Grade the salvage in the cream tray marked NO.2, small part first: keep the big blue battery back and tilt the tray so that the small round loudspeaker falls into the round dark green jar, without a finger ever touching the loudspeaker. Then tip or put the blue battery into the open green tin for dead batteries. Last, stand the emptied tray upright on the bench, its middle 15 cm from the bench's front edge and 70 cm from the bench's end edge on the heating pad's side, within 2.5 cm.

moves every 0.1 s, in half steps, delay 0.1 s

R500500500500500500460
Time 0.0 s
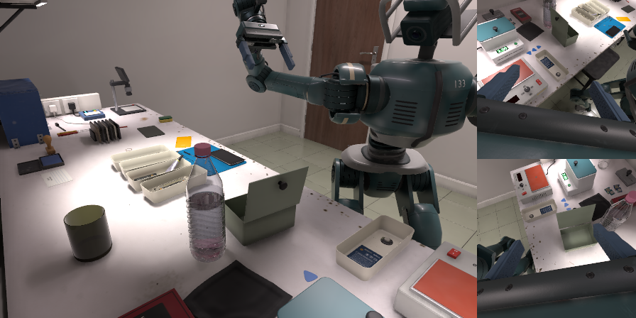C524 R523521443530567432411494454110e521539529 L645529374417553514520506598110e730556395

R501500489500502500460
R505500470500506500460
R508502444500512498460
R511504423501518498460
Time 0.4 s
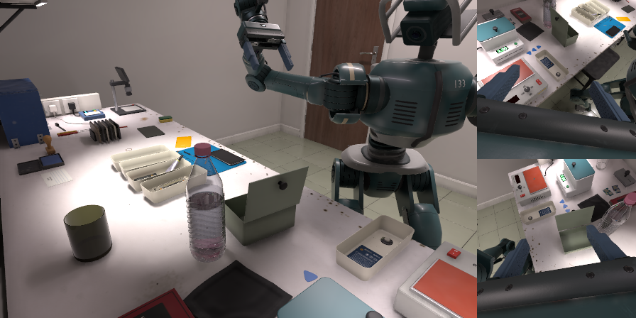C524 R524521440529567432411494456091e521538528 L645529374417553514520506598110e730556395

R509508407501524496460
R507512397501528496460
R502518396500530494460
R496524398502532493500
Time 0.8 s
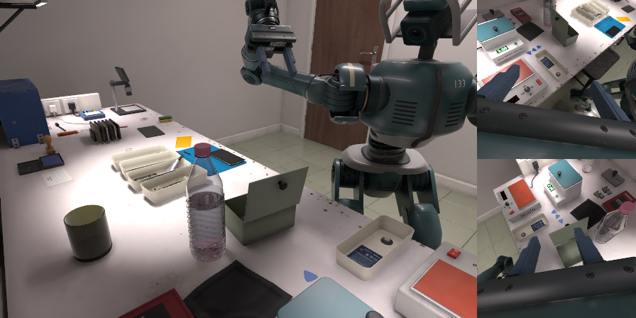C524 R526523419518568429404497473050e516531521 L645529374417553514520506598110e730556395

R490532404504534491500
R488536412504534491500e474478439
R487538425503534489500e476486440
R487542433505536488500
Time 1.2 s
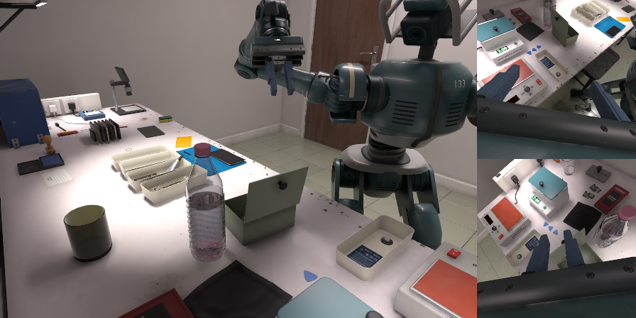C524 R524530400505570428400504496024e511524508 L645529374417553514520506598110e730556395

R490546445509536487500
R497550455509534487500
R506554467511534485500
R517558477513532484500
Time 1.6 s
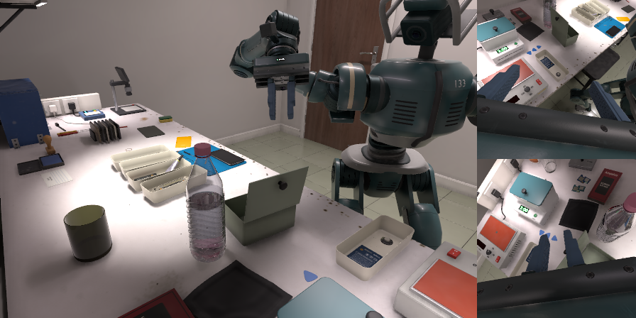C524 R523540389494574433403512522024e507522496 L645529374417553514520506598110e730556395

R528564482515530486500
R541572490515530486500
R554578494517528485500
R562580499517524485500
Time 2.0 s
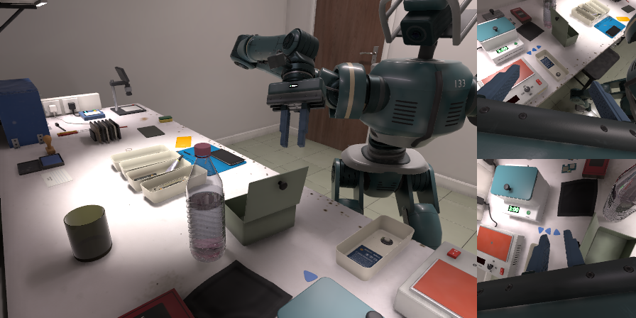C524 R530554386488582444412518545024e508514488 L645529374417553514520506598110e730556395

R568584501517522485500
R571584502517522487500
R573584502517520487500
R575586501519518487500
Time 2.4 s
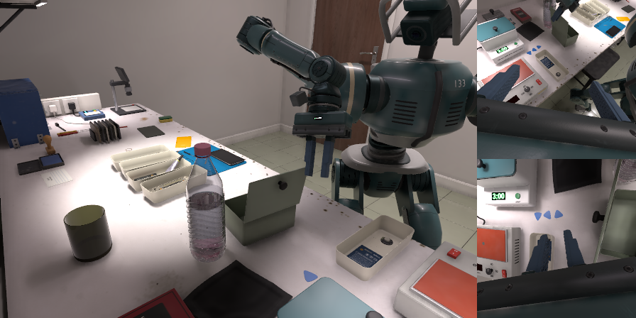C524 R544571387488589457423519561024e513502475 L645529374417553514520506598110e730556395

R570586500519516487500
R570588500522516488500e532500393
R562582499522516490500e516530401
R548572496520516491500e503550417
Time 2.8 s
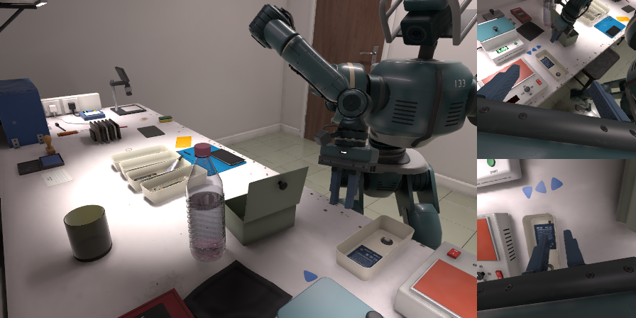C524 R559590387491596472432514572024e521497454 L645529374417553514520506598110e730556395

R532552496516512492500e499550440
R520534497513508495500e498536461
R510518498507504496500e499520480
R502508500504502499500e499508494
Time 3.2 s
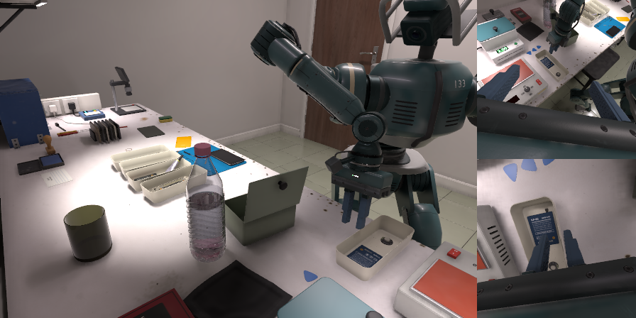C524 R565600386493599484439508579024e522506440 L645529374417553514520506598110e730556395

hold
hold
hold
hold
R500516500
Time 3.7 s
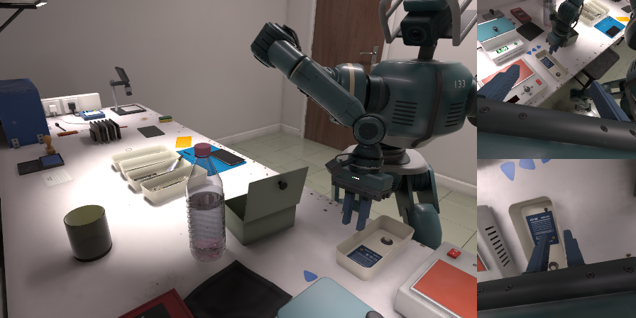C524 R565600386493599485439508579024e522507439 L645529374417553514520506598110e730556395

R500532500
R500544500
R500548498
R500542498
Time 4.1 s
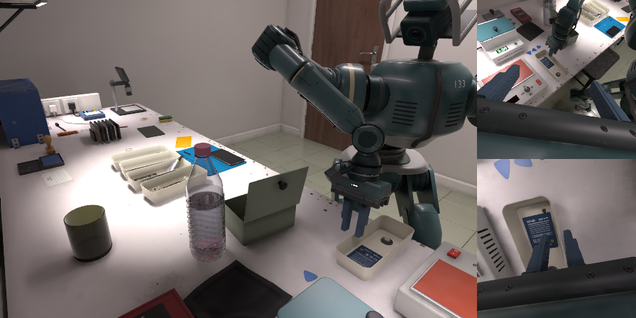C524 R565606386493599485439508579024e523509436 L645529374417553514520506598110e730556395

R502534500
R502526500
R501522498
R500514498
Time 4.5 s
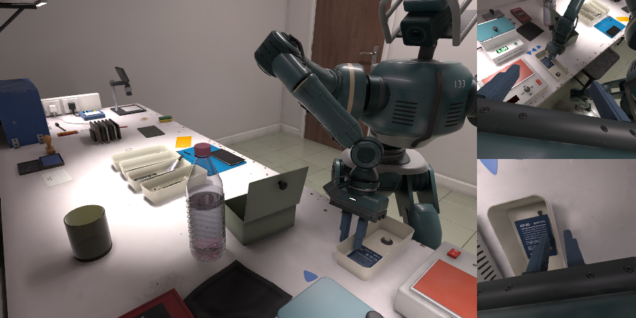C524 R565613386493599485439508579024e524512432 L645529374417553514520506598110e730556395

hold
hold
R500500500500500500476
hold
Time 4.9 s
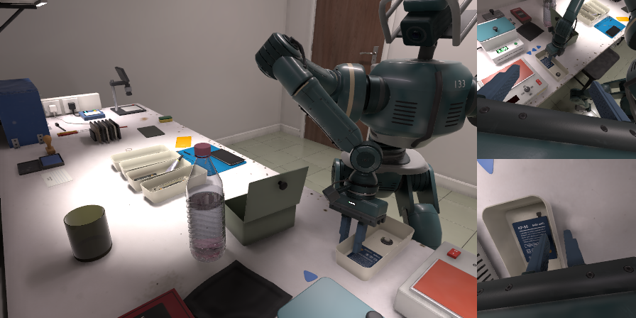C524 R565615386493599485439508579024e524513431 L645529374417553514520506598110e730556395

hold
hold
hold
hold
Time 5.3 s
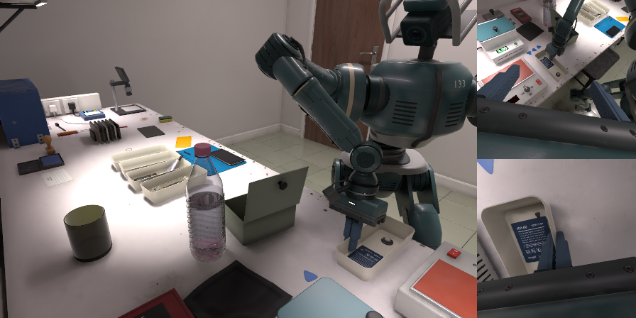C524 R565615386493599485439507579002e524513431 L645529374417553514520506598110e730556395

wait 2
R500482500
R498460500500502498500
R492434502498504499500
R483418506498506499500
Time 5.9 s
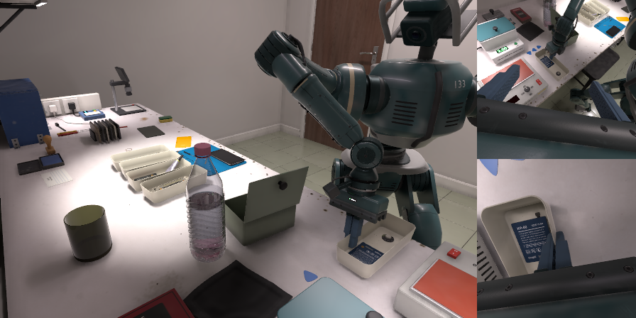C524 R565611386493599485439508579002e524511433 L645529374417553514520506598110e730556395

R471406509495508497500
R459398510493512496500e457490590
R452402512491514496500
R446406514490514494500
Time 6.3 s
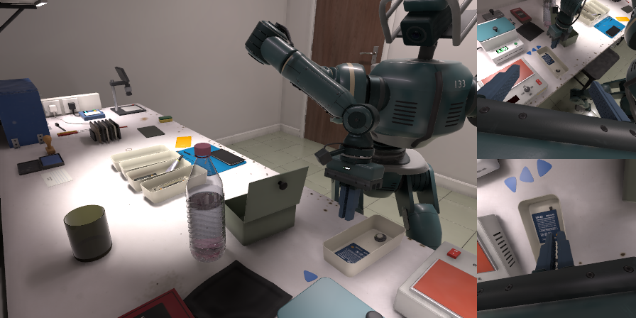C524 R560592387494598482445512582001e517506448 L645529374417553514521506598110e730556395

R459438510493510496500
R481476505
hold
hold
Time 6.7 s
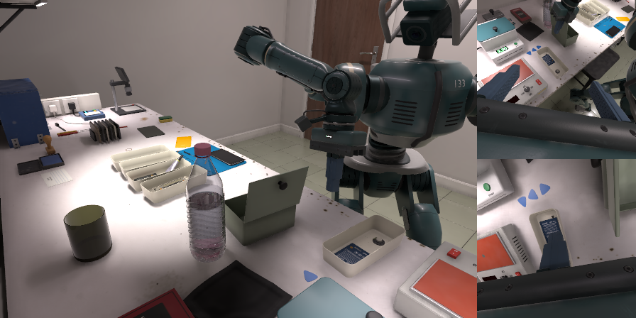C524 R552579389496597477451518585000e511508461 L645529374417553514520506598110e730556395

hold
R508520500502498500524
R516542500504498501500
R521560501507498502500
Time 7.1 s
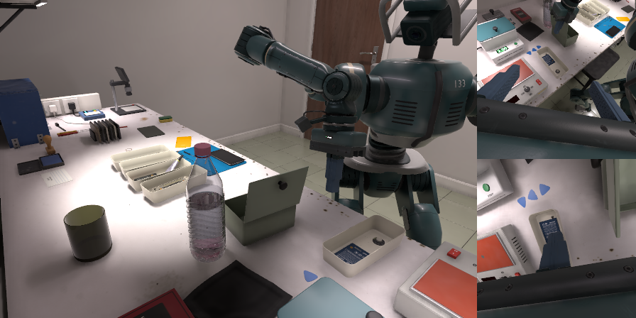C524 R552580389496597477450518585003e512508461 L645529374417553514520506598110e730556395

R525566500507496504500
R525570500509494504500
R523570500509494504500
R516572500507496502500
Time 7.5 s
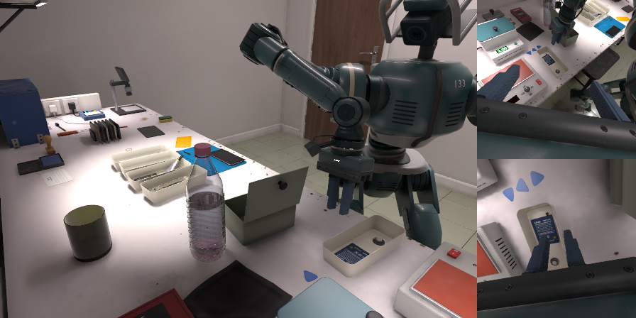C524 R557594389494598483448511584024e516507450 L645529374417553514520506598110e730556395

R512570497504498501500e514522451
R507562496e508526461
R503552497500500500500
R501540498
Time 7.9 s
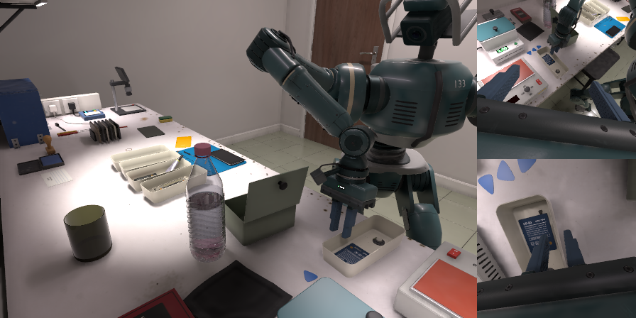C524 R560608389493599487446507584024e519510439 L645529374417553514520506598110e730556395

R501530498
R500516498
R500506500
hold
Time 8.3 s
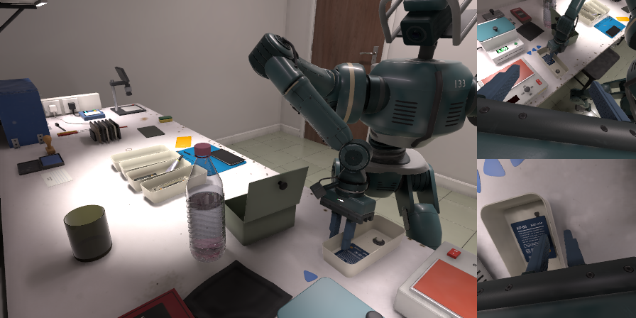C524 R560615389493599487446507584024e521513435 L645529374417553514520506598110e730556395

R500500502500500500476
hold
hold
hold
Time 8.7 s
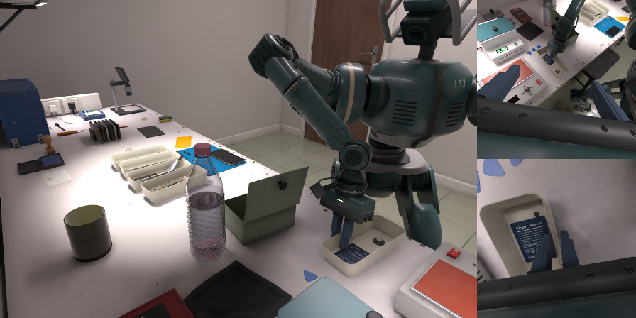C524 R560615389493599487446507584010e521513435 L645529374417553514520506598110e730556395

hold
hold
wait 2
R500482498
R498462499
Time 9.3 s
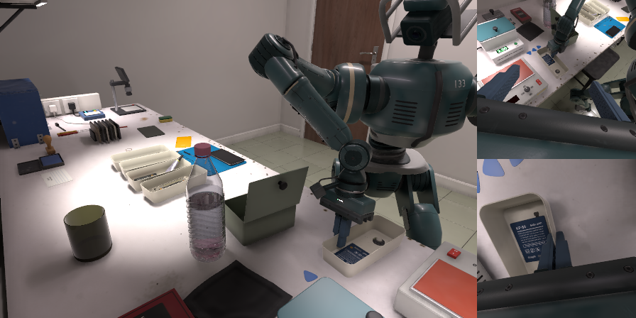C524 R560615389493599487446507584002e521513435 L645529374417553514520506598110e730556395

R496440501498502499500
R492424502
R485408504495504497500
R477400506493506498500
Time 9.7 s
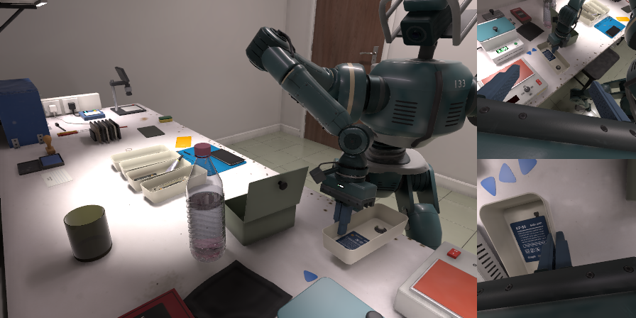C524 R559604389493599486447508584002e519509442 L645529374417553514520506598110e730556395

R469400506493508496500e470496578
R464402505493508496500e470508576
R462418506491508496500
R464434505491508496500
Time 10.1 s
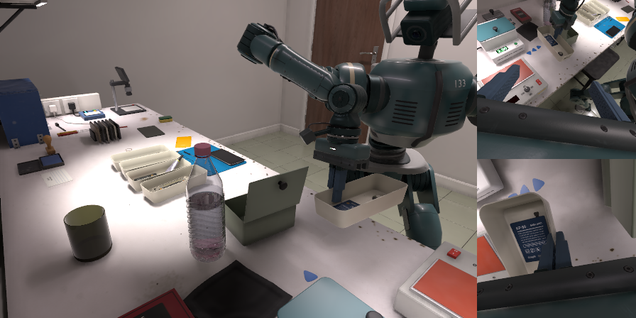C524 R554586390495598482451513586002e513507458 L645529374417553514521506598110e730556395

R472454503493506498500
R480468503496504499500
R490484502
hold
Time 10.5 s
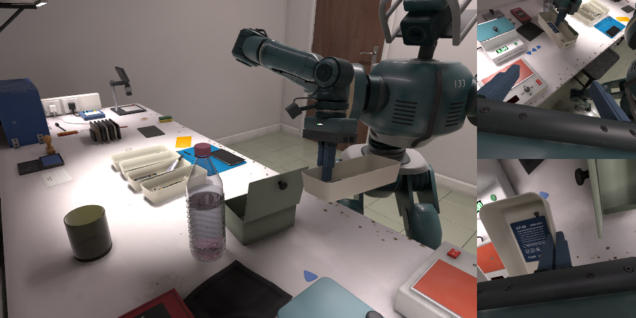C524 R547572391496597476455520587002e509510467 L645529374417553514520506598110e730556395

hold
hold
Re504490501
Re516468504
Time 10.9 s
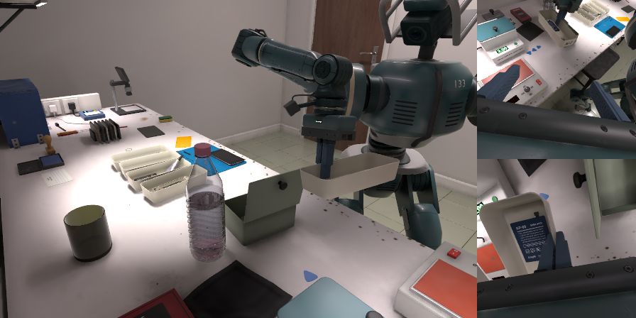C524 R546572391496597476456520587002e509510468 L645529374417553514520506598110e730556395

Re529448507
Re535440508
Re541440506
Re544440503
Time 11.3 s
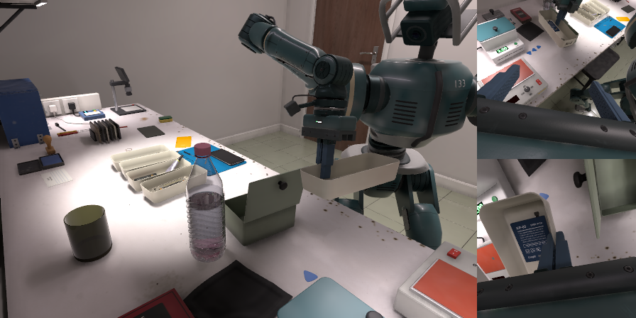C524 R546572391496597476456520587002e514501469 L645529374417553514520506598110e730556395

R500500500e549442500
Re541456500
hold
hold
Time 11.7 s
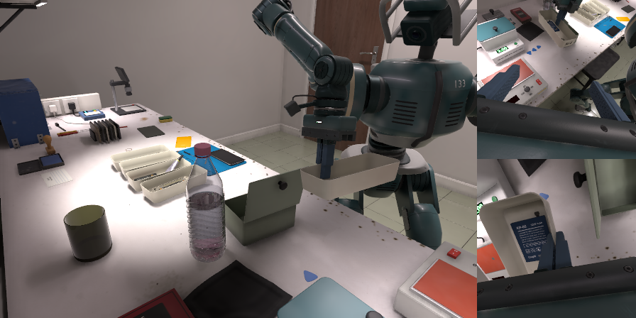C524 R546572391496597476456520587002e524489469 L645529374417553514520506598110e730556395

hold
hold
R488484501498502499500e484514517
R474466503493504498500e470528535
R458448505488508495500e466534554
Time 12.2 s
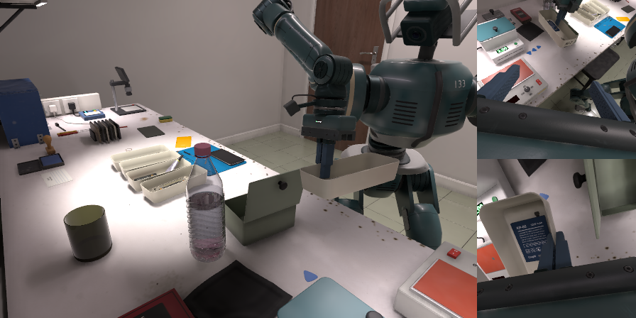C524 R546571391496597476456520588002e523490470 L645529374417553514520506598110e730556395

R444440508486510495500e471534563
R426432509482510494500e475540571
R414430510480510495500e475548571
R405436510478510493500e477552564
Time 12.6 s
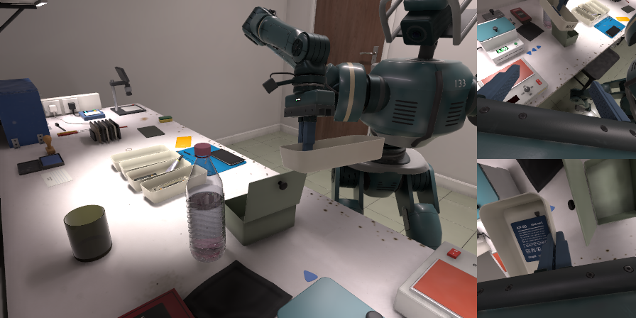C524 R534559392498594466462531587002e516498483 L645529374417553514520506598110e730556395

R401442509478510493500e479554555
R397454508476508494500e483554546
R393462509474506496500
R388472508474506496500
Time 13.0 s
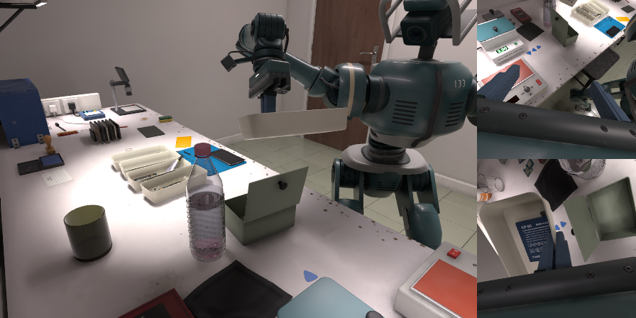C524 R514547394500587451470547583002e512509495 L645529374417553514520506598110e730556395

R387480509474506494500
R387492509472504495500
R389502510472504495500
R390512514472504495500
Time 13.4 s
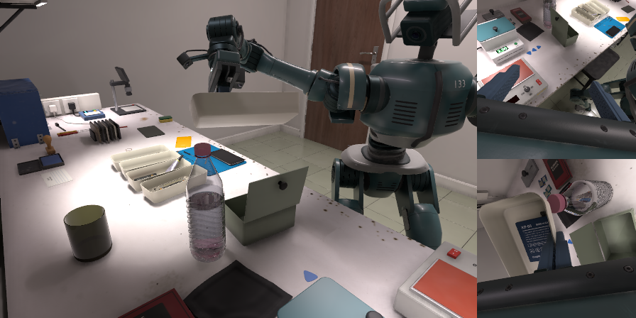C524 R490543395501576435475563573002e509520501 L645529374417553514520506598110e730556395

R392522515472506497500
R395532517472508497500
R400540520472510497500
R403546525472514497500
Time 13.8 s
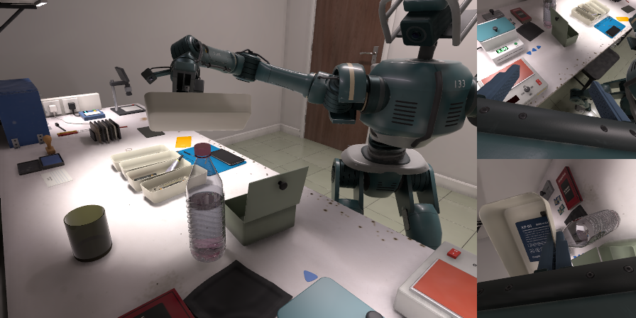C524 R468547398501561421480577560002e508528503 L645529374417553514520506598110e730556395

R410550529475520498500
R417552532477526500500
R426552532479530499500
R434548533482532501500
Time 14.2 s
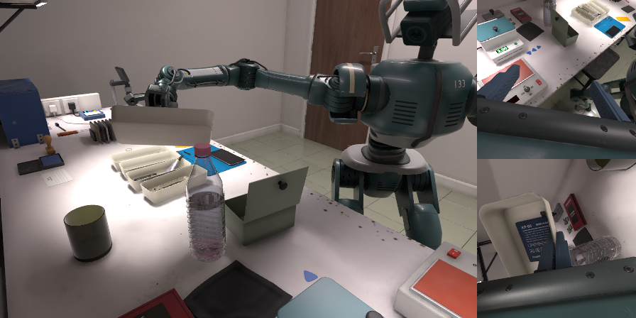C524 R449557404490545411488588546002e507534505 L645529374417553514520506598110e730556395

R441544534482534503500
R448538532485536504500
R454534528488536503500
R457530527490536502500
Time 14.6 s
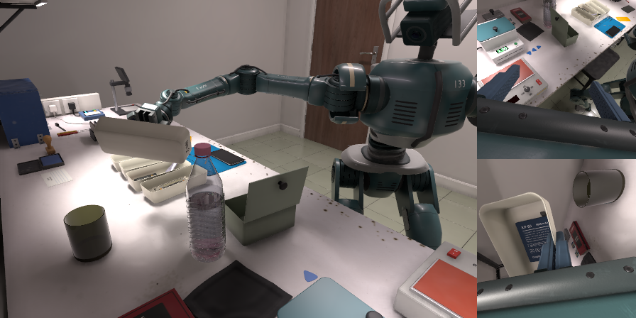C524 R436567410468533411497593536002e509539509 L645529374417553514520506598110e730556395

R459528527491538504500
R463524526491538504500
R465522524493538504500
R466520521495538503500
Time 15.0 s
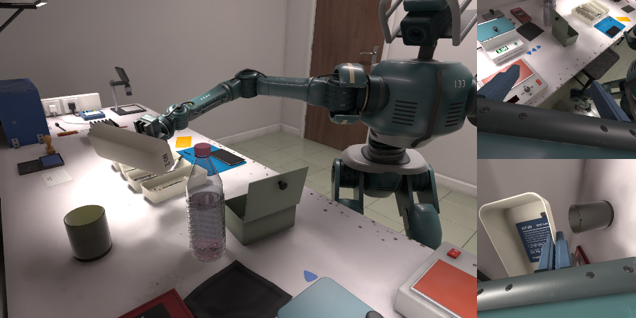C524 R428572415447527420502595531002e510542512 L645529374417553514520506598110e730556395

R468518519495538503500
R467516517495540503500
R467516517497540503500
R468514510499538502500
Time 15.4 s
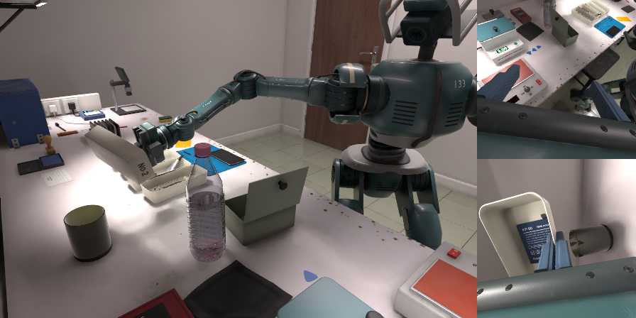C524 R420577420424522439508597524002e508542509 L645529374417553514520506598110e730556395

R467512508499538504500
R468512504499540502500
R467512500498540500500
R465510492500540500500
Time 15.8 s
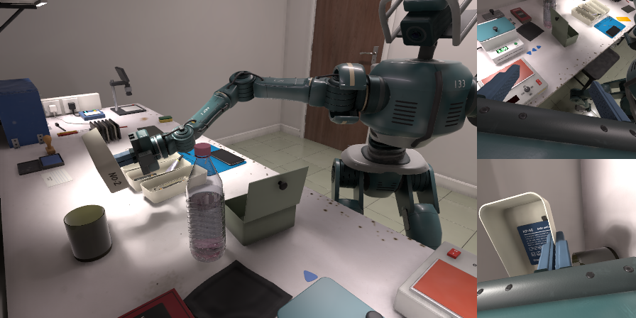C524 R414579422411519459511597521002e505542499 L645529374417553514520506598110e730556395

R464510487502538500500
R465510478501534498500
R469508475501528496500
R476506477501520498500
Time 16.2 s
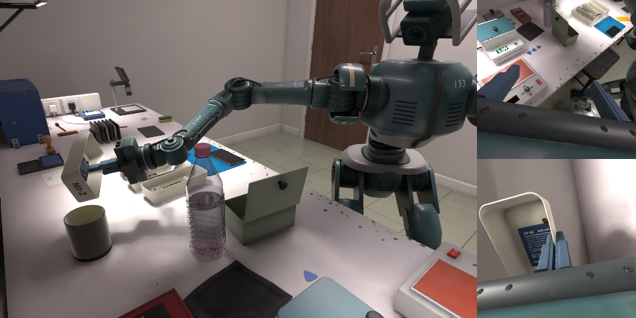C524 R406582420403520489518597517002e501545482 L645529374417553514520506598110e730556395

R483502482500514498500
R491500490
R497500495500502500500
hold
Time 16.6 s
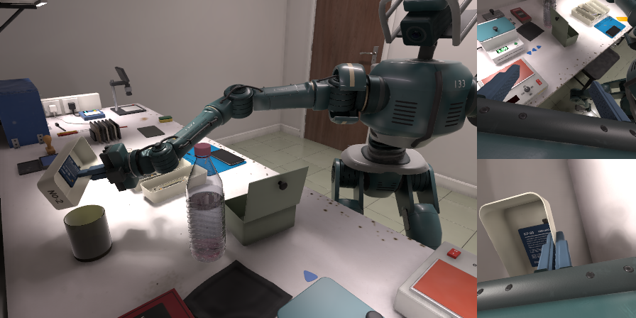C524 R402583416402522500522596515002e502548471 L645529374417553514520506598110e730556395

R502500500
hold
hold
R498500500500500506500
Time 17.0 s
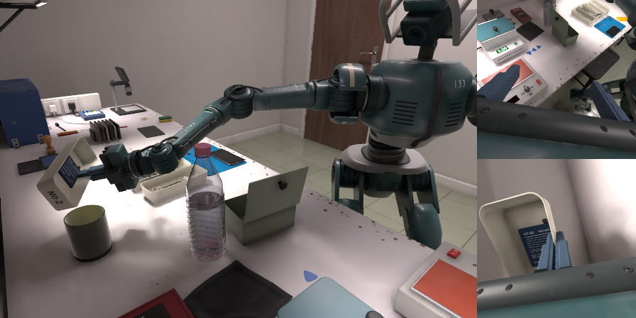C524 R402583416402522500521596516002e502548470 L645529374417553514520506598110e730556395

R496502501500500515500
R496504501501500520500
R496504501501500527500
R498502500501500529500
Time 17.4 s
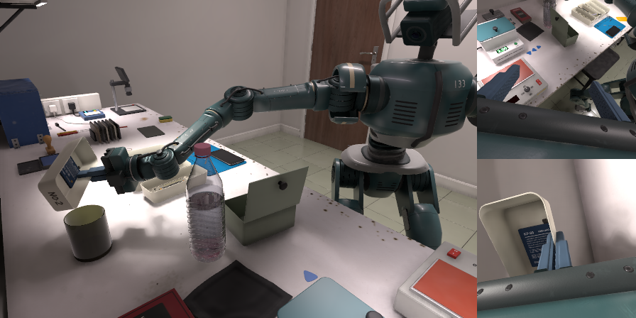C524 R401584416401515500515598516002e502549469 L645529374417553514520506598110e730556395

R500500502502500531500
R502492501504500530500
R504486499506500530500
R506478499511500528500
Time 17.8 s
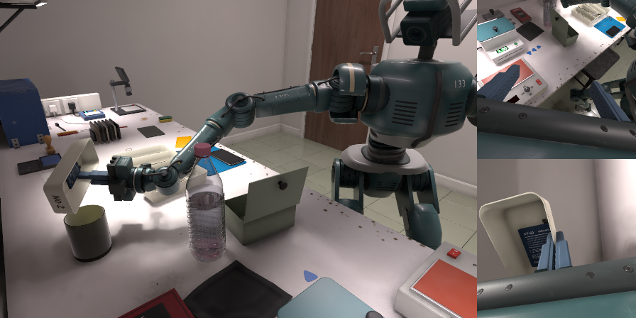C524 R401584416400492499492598517002e503554464 L645529374417553514520506598110e730556395

R507474496517502527500
R508472498519502526500
R511472495519504524500
R513472495519506524500
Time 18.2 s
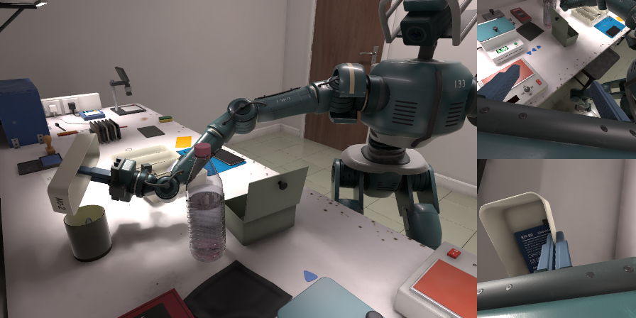C524 R402579415404472498473592527002e504557460 L645529374417553514520506598110e730556395

R515472494521506524500
R515474494520506522500
R515476494515506519500
R513484495512506515500
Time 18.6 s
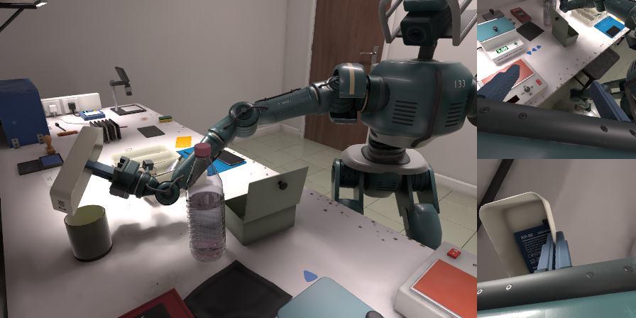C524 R405573414410457496459581541002e505559458 L645529374417553514520506598110e730556395

R510488498509504510500
R506494499503502505500
hold
hold
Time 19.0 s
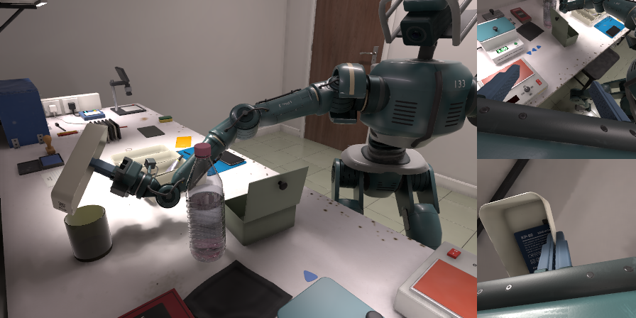C524 R408570413414450496454575547002e506560457 L645529374417553514520506598110e730556395

hold
R498498500497500495500e497488503
R499498502493498489500e491476515
R503496505489498480500
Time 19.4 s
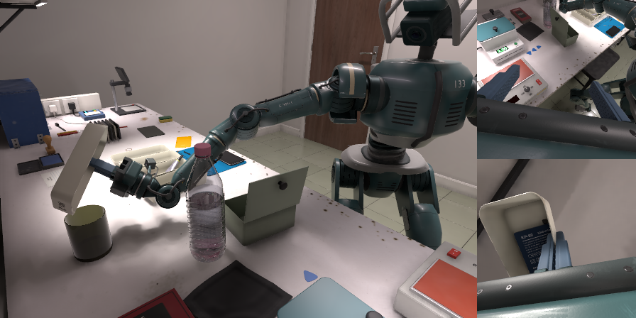C524 R407570413413451496455576547002e505559456 L645529374417553514520506598110e730556395

R506496509485498475500
R513494511484496471500
R520492513486494469500
R527490518487492466500
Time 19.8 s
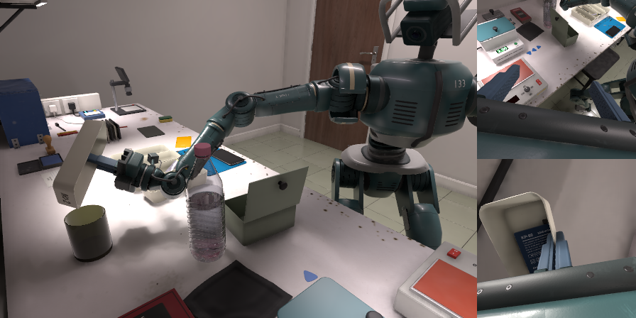C524 R409570415406466498468587539002e502551466 L645529374417553514521506598110e730556395

R534488520490490468500
R543486522492488467500
R548482525495486466500
R554480525500484467500
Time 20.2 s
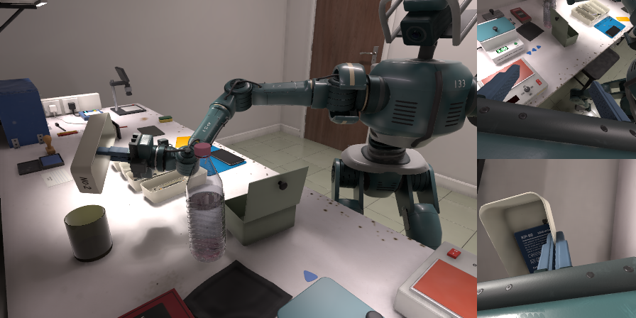C524 R416568419401490494489595531002e502545485 L645529374417553514521506598110e730556395

R556480525503482470500
R560480524508480473500e528496584
R562478525512480474500e533498580
R564476525514478476500
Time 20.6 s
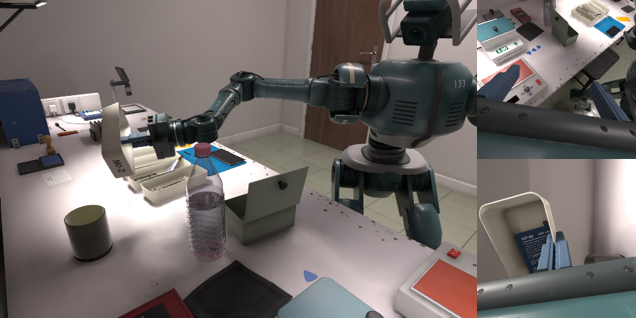C524 R428564424403513482507594533002e506542504 L645529374417553514521506598110e730556395

R565474520517476479500
R564476517520476482500
R563476513523474486500
R563478511524474490500e528484538
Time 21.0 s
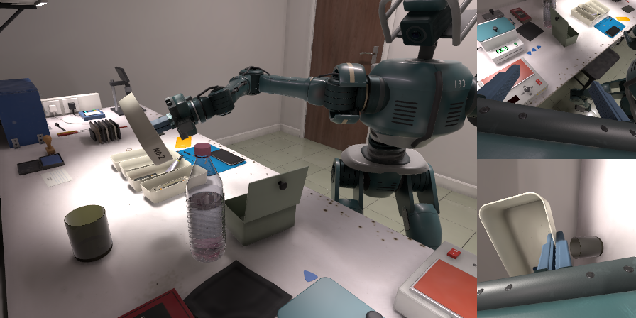C524 R442559429410532469515588546002e513540518 L645529374417553514521506598110e730556395

R562480509525474492500
R561482503524474496500
R561484497525474500500
R562490490526476504500
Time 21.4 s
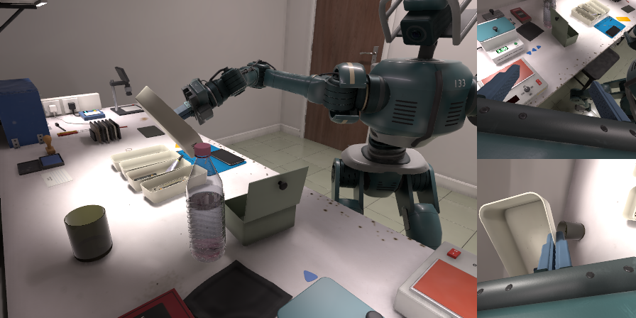C524 R455554431419543460510577563002e519535526 L645529374417553514520506598110e730556395

R560494485524476506500e510482506
R557502473522476513500e502490500
R551508466521478517500e494492491
R546516461516480523500e488498485
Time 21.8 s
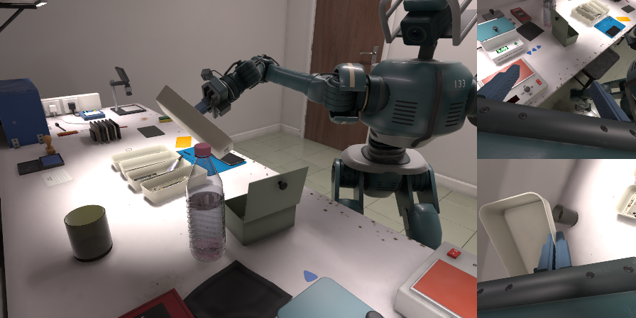C524 R467553428425547454493564576002e522531527 L645529374417553514520506598110e730556395

R541520458513480528500e485500481
R534524456509480529500e482504478
R526524458507480529500e482508478
R521522462506480530500
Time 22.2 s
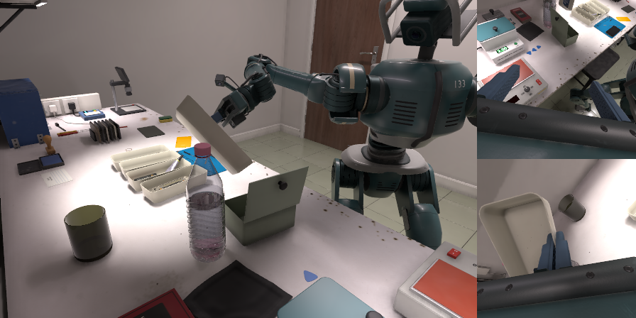C524 R476557419424538447471552580002e518531524 L645529374417553514520506598110e730556395

R518518464504480530500
R515516469501482529500
R512512474500484525500
R508508483500488516500
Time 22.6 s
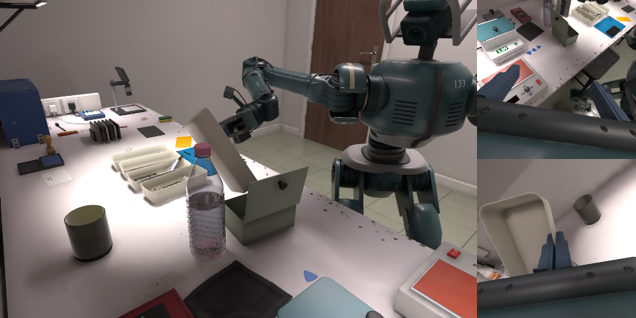C524 R480561412426523438449541576002e515533520 L645529374417553514520506598110e730556395

R505504488501492510500
R502502493500496506500
hold
hold
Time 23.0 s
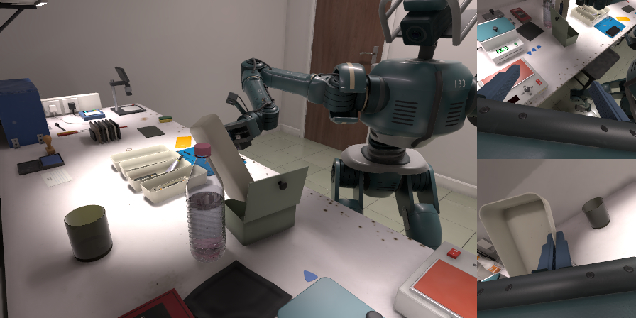C524 R481563409428517433441536572002e514534518 L645529374417553514520506598110e730556395

hold
hold
R503502505497500503500
R508504508492500508500
R514506513487500514500
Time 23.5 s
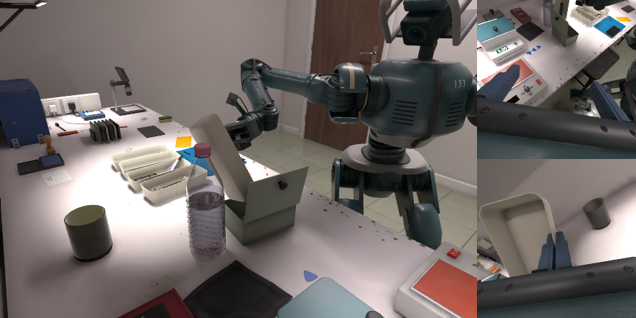C524 R482563409428515433440536572002e514534519 L645529374417553514520506598110e730556395

R518506514484500519500
R521506517483500521500
R521504517481500521500
R521500519481500521500
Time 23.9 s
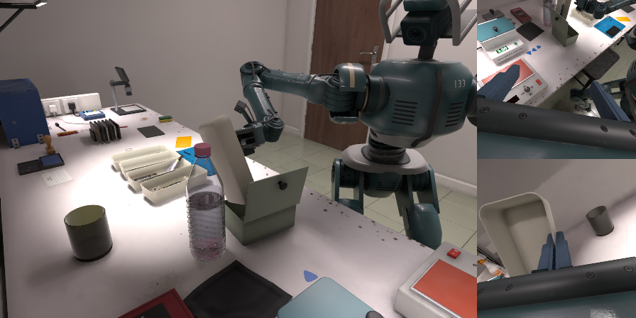C524 R485564412427499432436535568002e514536519 L645529374417553514520506598110e730556395

R523496519481500521500
R523496519481500521500
R523496519479500522500
R521498519481500521500
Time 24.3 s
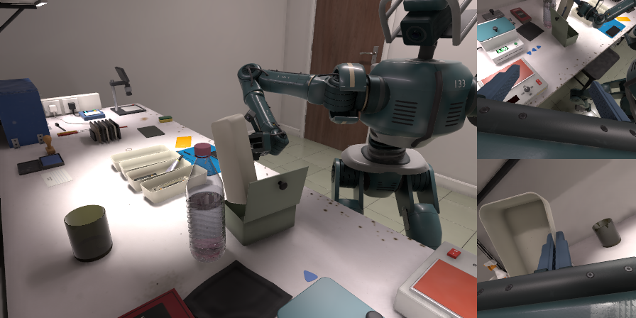C524 R490564416429478433430534563002e512538516 L645529374417553514520506598110e730556395

R521498517484500519500
R516498513489500513500e493512487
R509500510492500510500
R503500505495500505500
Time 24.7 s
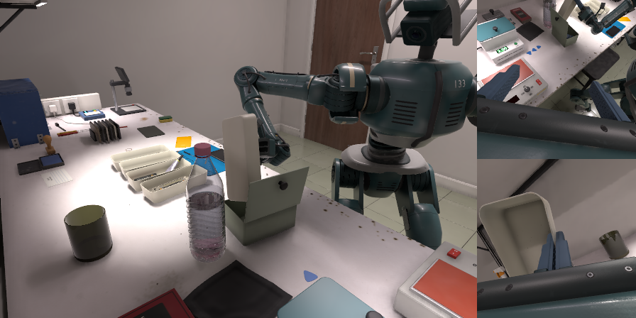C524 R494563420433462437426532559002e510540512 L645529374417553514520506598110e730556395

hold
hold
hold
R500498500
R500494500e500496498 L500494500e500494500
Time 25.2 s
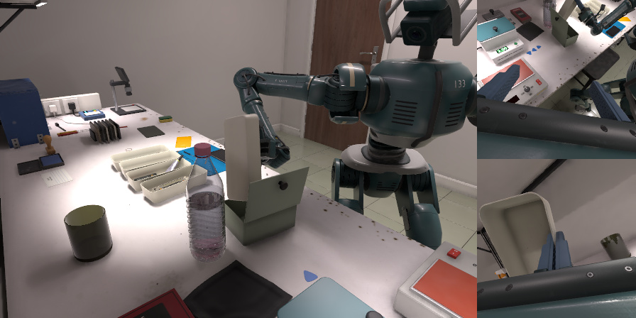C524 R495563421434459437425532558002e510541511 L645529374417553514520506598110e730556395

R500486500e499486496 L500486500e500486500
R500474500e499474496 L500474500e500474500
R500464500e500464498 L500464500e500464500
R500454500e500458502 L500454500e500456500
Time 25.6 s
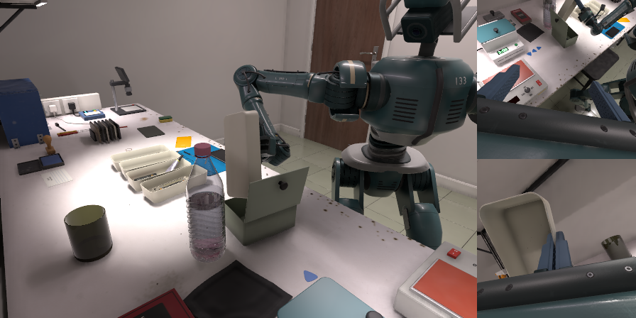C524 R495561421434459438425532558002e509538511 L645527374417553514520506598110e730554395

R500446500e503454503 L500448500e500450498
R500448500e503458505 L500450500e498452499
R500452500e503458503 L500452500e498454499
R500454500e500456498 L500454500e500456500
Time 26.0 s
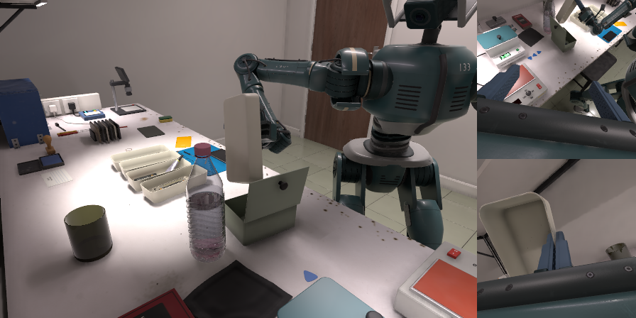C524 R495550421434459437425532558002e510529512 L645516374417553514520506598110e729544395

R500456500e500456498 L500456500e500456500
R502456500e500458498 L502458500e502456500
R500462500e500464500 L500462500e500462500
R500462500e500462500 L500460500e500460500
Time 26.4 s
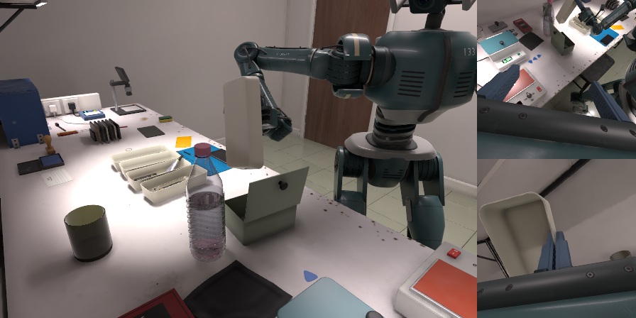C524 R495540421434459437425532558002e510519513 L645507374417553514521506598110e729534395

R500460500e499460496 L500460500e500460500
R500460500e500460498 L500460500e500460500
R500458500e500460500 L500460500e500460500
R500460500e500460498 L500460502e500460502
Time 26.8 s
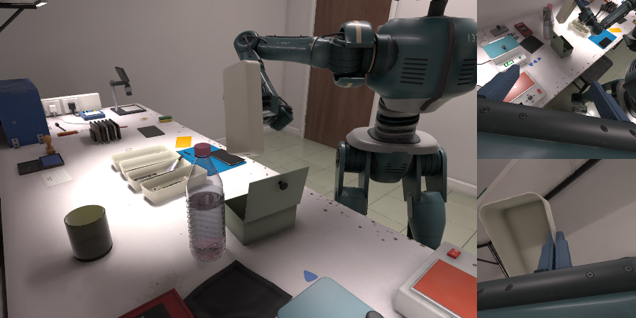C524 R495532421434459437425532558002e510511513 L645498374417553514520506598110e729526395

R500458500e500456498 L500458502e502458501
R500460500e500458498 L500460500e500460502
R500456500e500458500 L500456498e500456500
R500452500e500454500 L500454500e500454500
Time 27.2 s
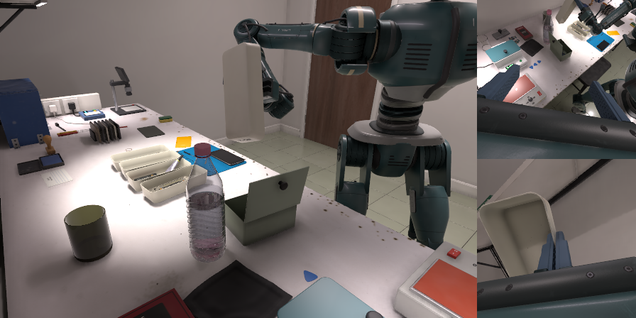C524 R495524421434459437425532558002e510502512 L645490374417553514520506598110e729517395

R500454500e500454498 L500454500e500454500
R500458502e500456498 L500458500e500458500
R500460500e499460496 L500462500e500460502
R500468500e495460489 L500470500e505464503
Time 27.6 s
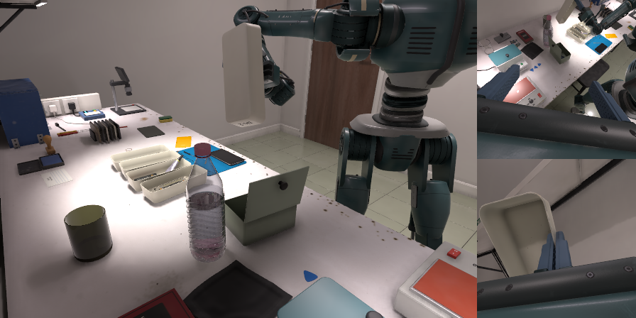C524 R495514421434459437425532558002e510493512 L645480374417553514520506598110e729508395

R500478500e495472489 L500480500e503476503
L500490500
L500496500
hold
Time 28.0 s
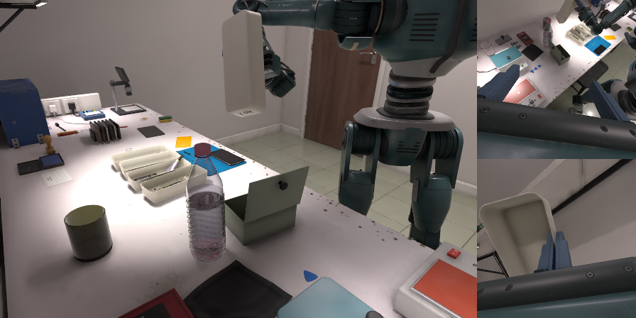C524 R495509421434459437425532558002e509487511 L645475374417553514520506598110e730502395

hold
hold
R496510501503500495500
R492524500508500490500
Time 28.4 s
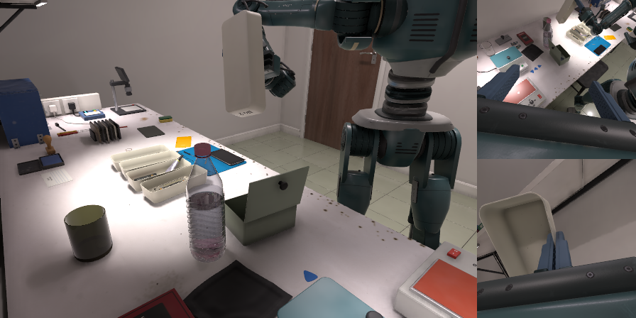C524 R495510421434459437425532558002e509487511 L645476374417553514520506598110e730503395

R487538499514500482500
R483550498519500477500
R479556497520500474500
R477560498522502472500
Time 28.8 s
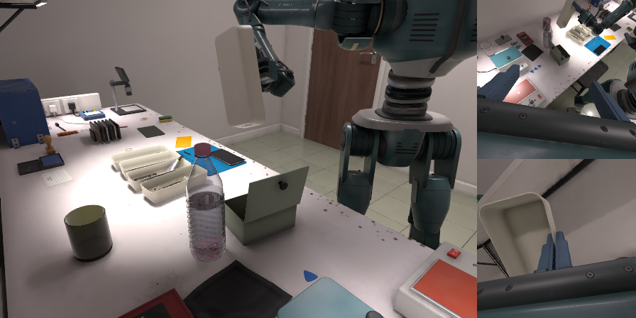C524 R492518421429475434430535562002e510486512 L645475374417553514520506598110e730503395

R477560498524504471500
R477558498526504471500e507496511
R477558500526506471500e506502509
R478556502524508473500e500498502
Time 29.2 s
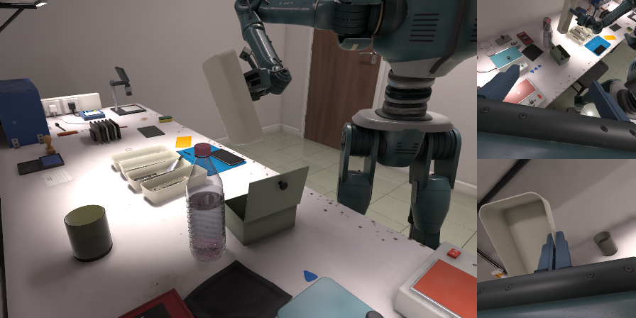C524 R487531420425502434439537570002e511484514 L645476374417553514520506598110e730503395

R483554504524510473500e497494495
R487554505524512473500e494496491
R494552508522512474500
R497552511522514474500
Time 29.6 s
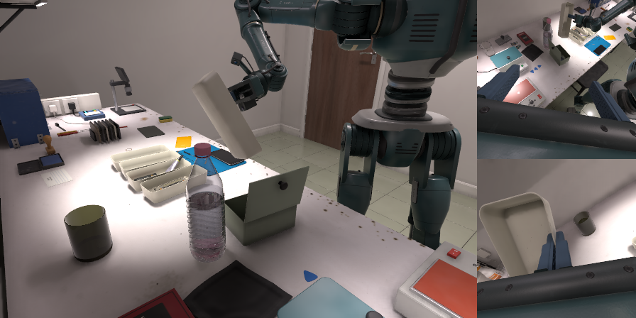C524 R483543421423528442452534581002e510484513 L645475374417553514520506598110e730503395

R504552517523518476500
R511550520523520476500
R521550524521520476500
R527548526521522476500
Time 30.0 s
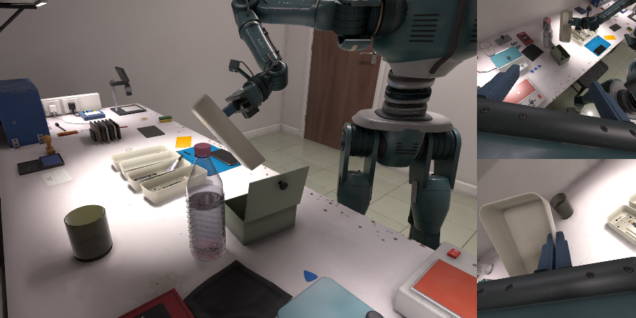C524 R484552424423547456466528590002e508485508 L645475374417553514520506598110e730503395

R537548532519524479500
R546548536517526479500
R555548537515526480500
R564548539513528480500
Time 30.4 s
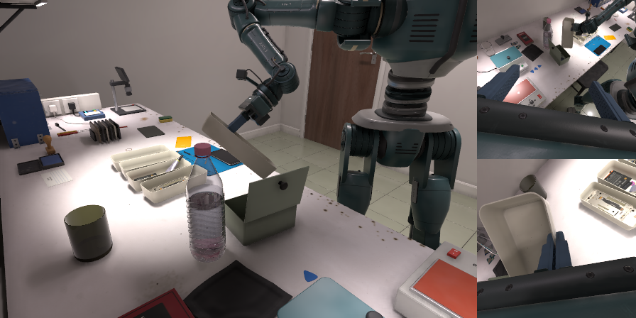C524 R493563432427565480489518598002e505487501 L645475374417553514520506598110e730503395

R570548540512530481500
R574548541508530482500
R576548540506530482500
R580546539504532483500
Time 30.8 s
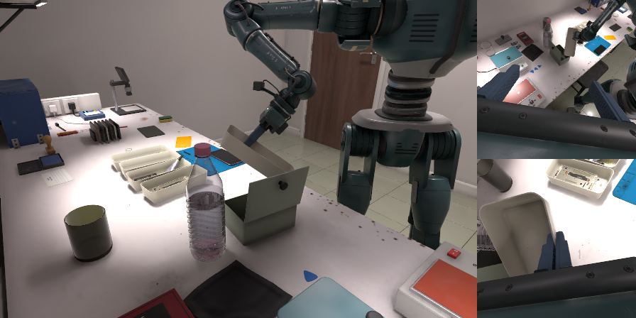C524 R508573440434575500511511599002e502490490 L645475374417553514520506598110e730503395

R581546535502532483500
R580546531500532484500
R575546528498534484500e502524435
R572546525496534483500
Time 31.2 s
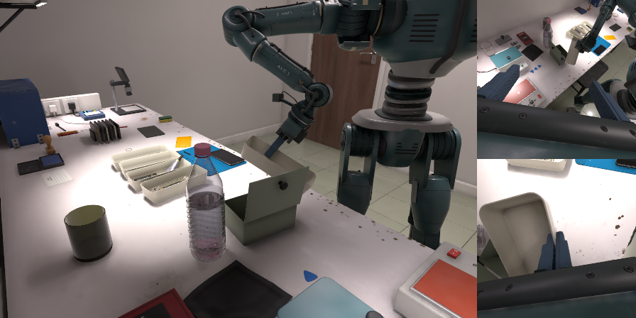C524 R524583448445582514535507593002e501496476 L645475374417553514520506598110e730503395

R566546516492532484500
R561548511492532484500
R552546503489532482500
R543544497485532483500
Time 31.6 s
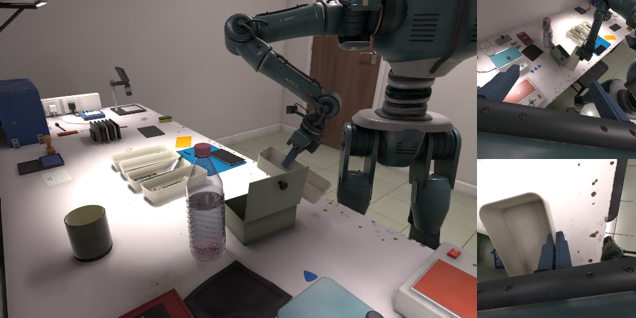C524 R538593451459589521557506582002e503502466 L645475374417553514520506598110e730503395

R530544490483532484500
R522542482483530484500
R511540479481528484500
R504538476480526485500
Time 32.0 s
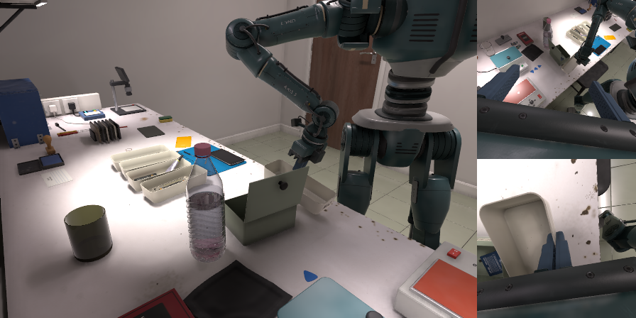C524 R544602449474595519574507566002e504504464 L645475374417553514520506598110e730503395

R498534478480524487500
R495528479483520490500
R495528487490512494500
R496528493495504497500
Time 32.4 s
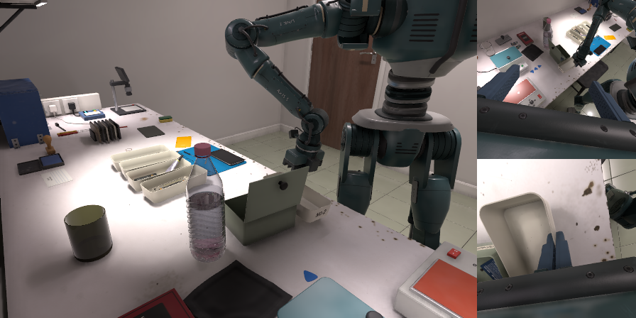C524 R543609445485598510585508552002e503505467 L645475374417553514520506598110e730503395

R500528498
R500524500
R500514500
hold
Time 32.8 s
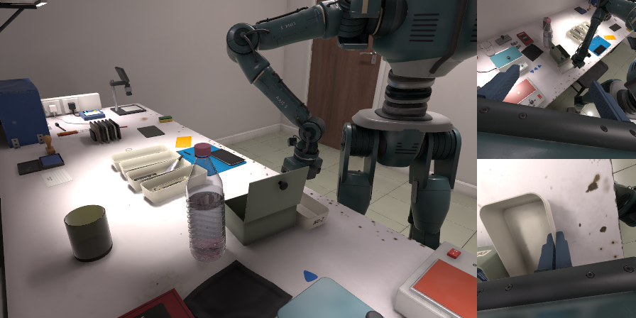C524 R543615444485599509585508552002e504507465 L645475374417553514520506598110e730503395

hold
R500502500500500500523
hold
hold
hold
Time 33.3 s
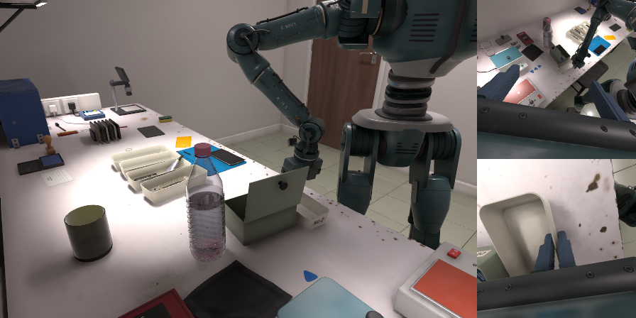C524 R543615444485599509585508552013e504508465 L645475374417553514520506598110e730503395

hold
hold
R500490500
R502470500
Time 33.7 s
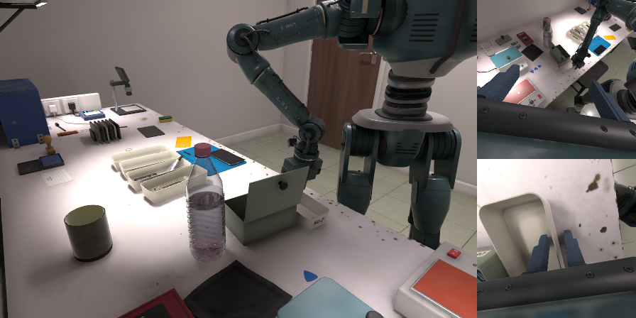C524 R543615444485599509585508552025e504508465 L645475374417553514520506598110e730503395

R504448499
R504430501
R506420499
R505418497
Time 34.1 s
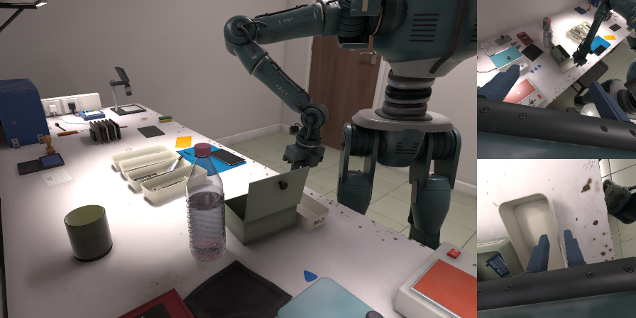C524 R544603444485599509585508552025e503503470 L645475374417553514520506598110e730503395

R504430493
R502448491
R500468494
R499486496
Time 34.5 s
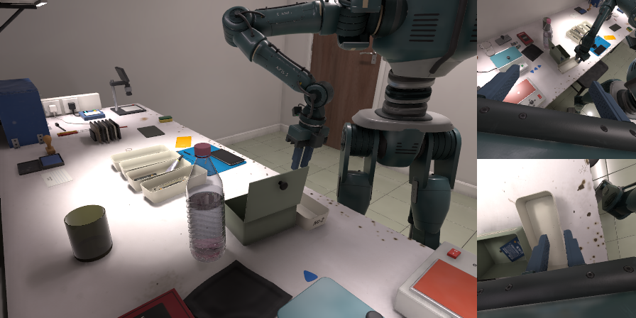C524 R545590442485599509585508552025e502497476 L645475374417553514520506598110e730503395

hold
hold
hold
hold
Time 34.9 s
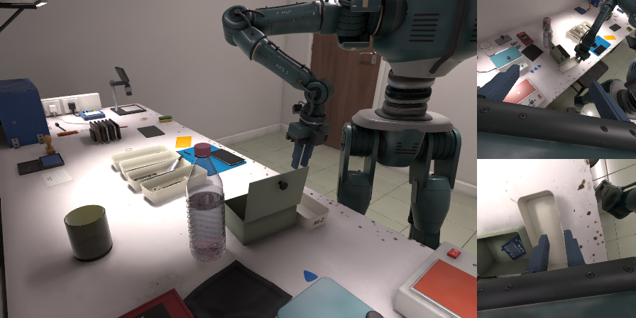C524 R545589442486599509585508552025e501496477 L645475374417553514520506598110e730503395

hold
hold
hold
hold
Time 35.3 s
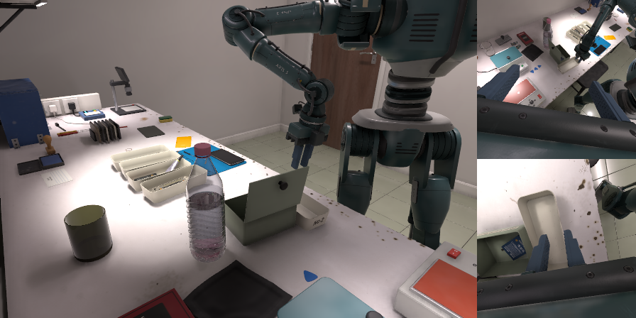C524 R545589442485599509585508552025e501496477 L645475374417553514520506598110e730503395

done
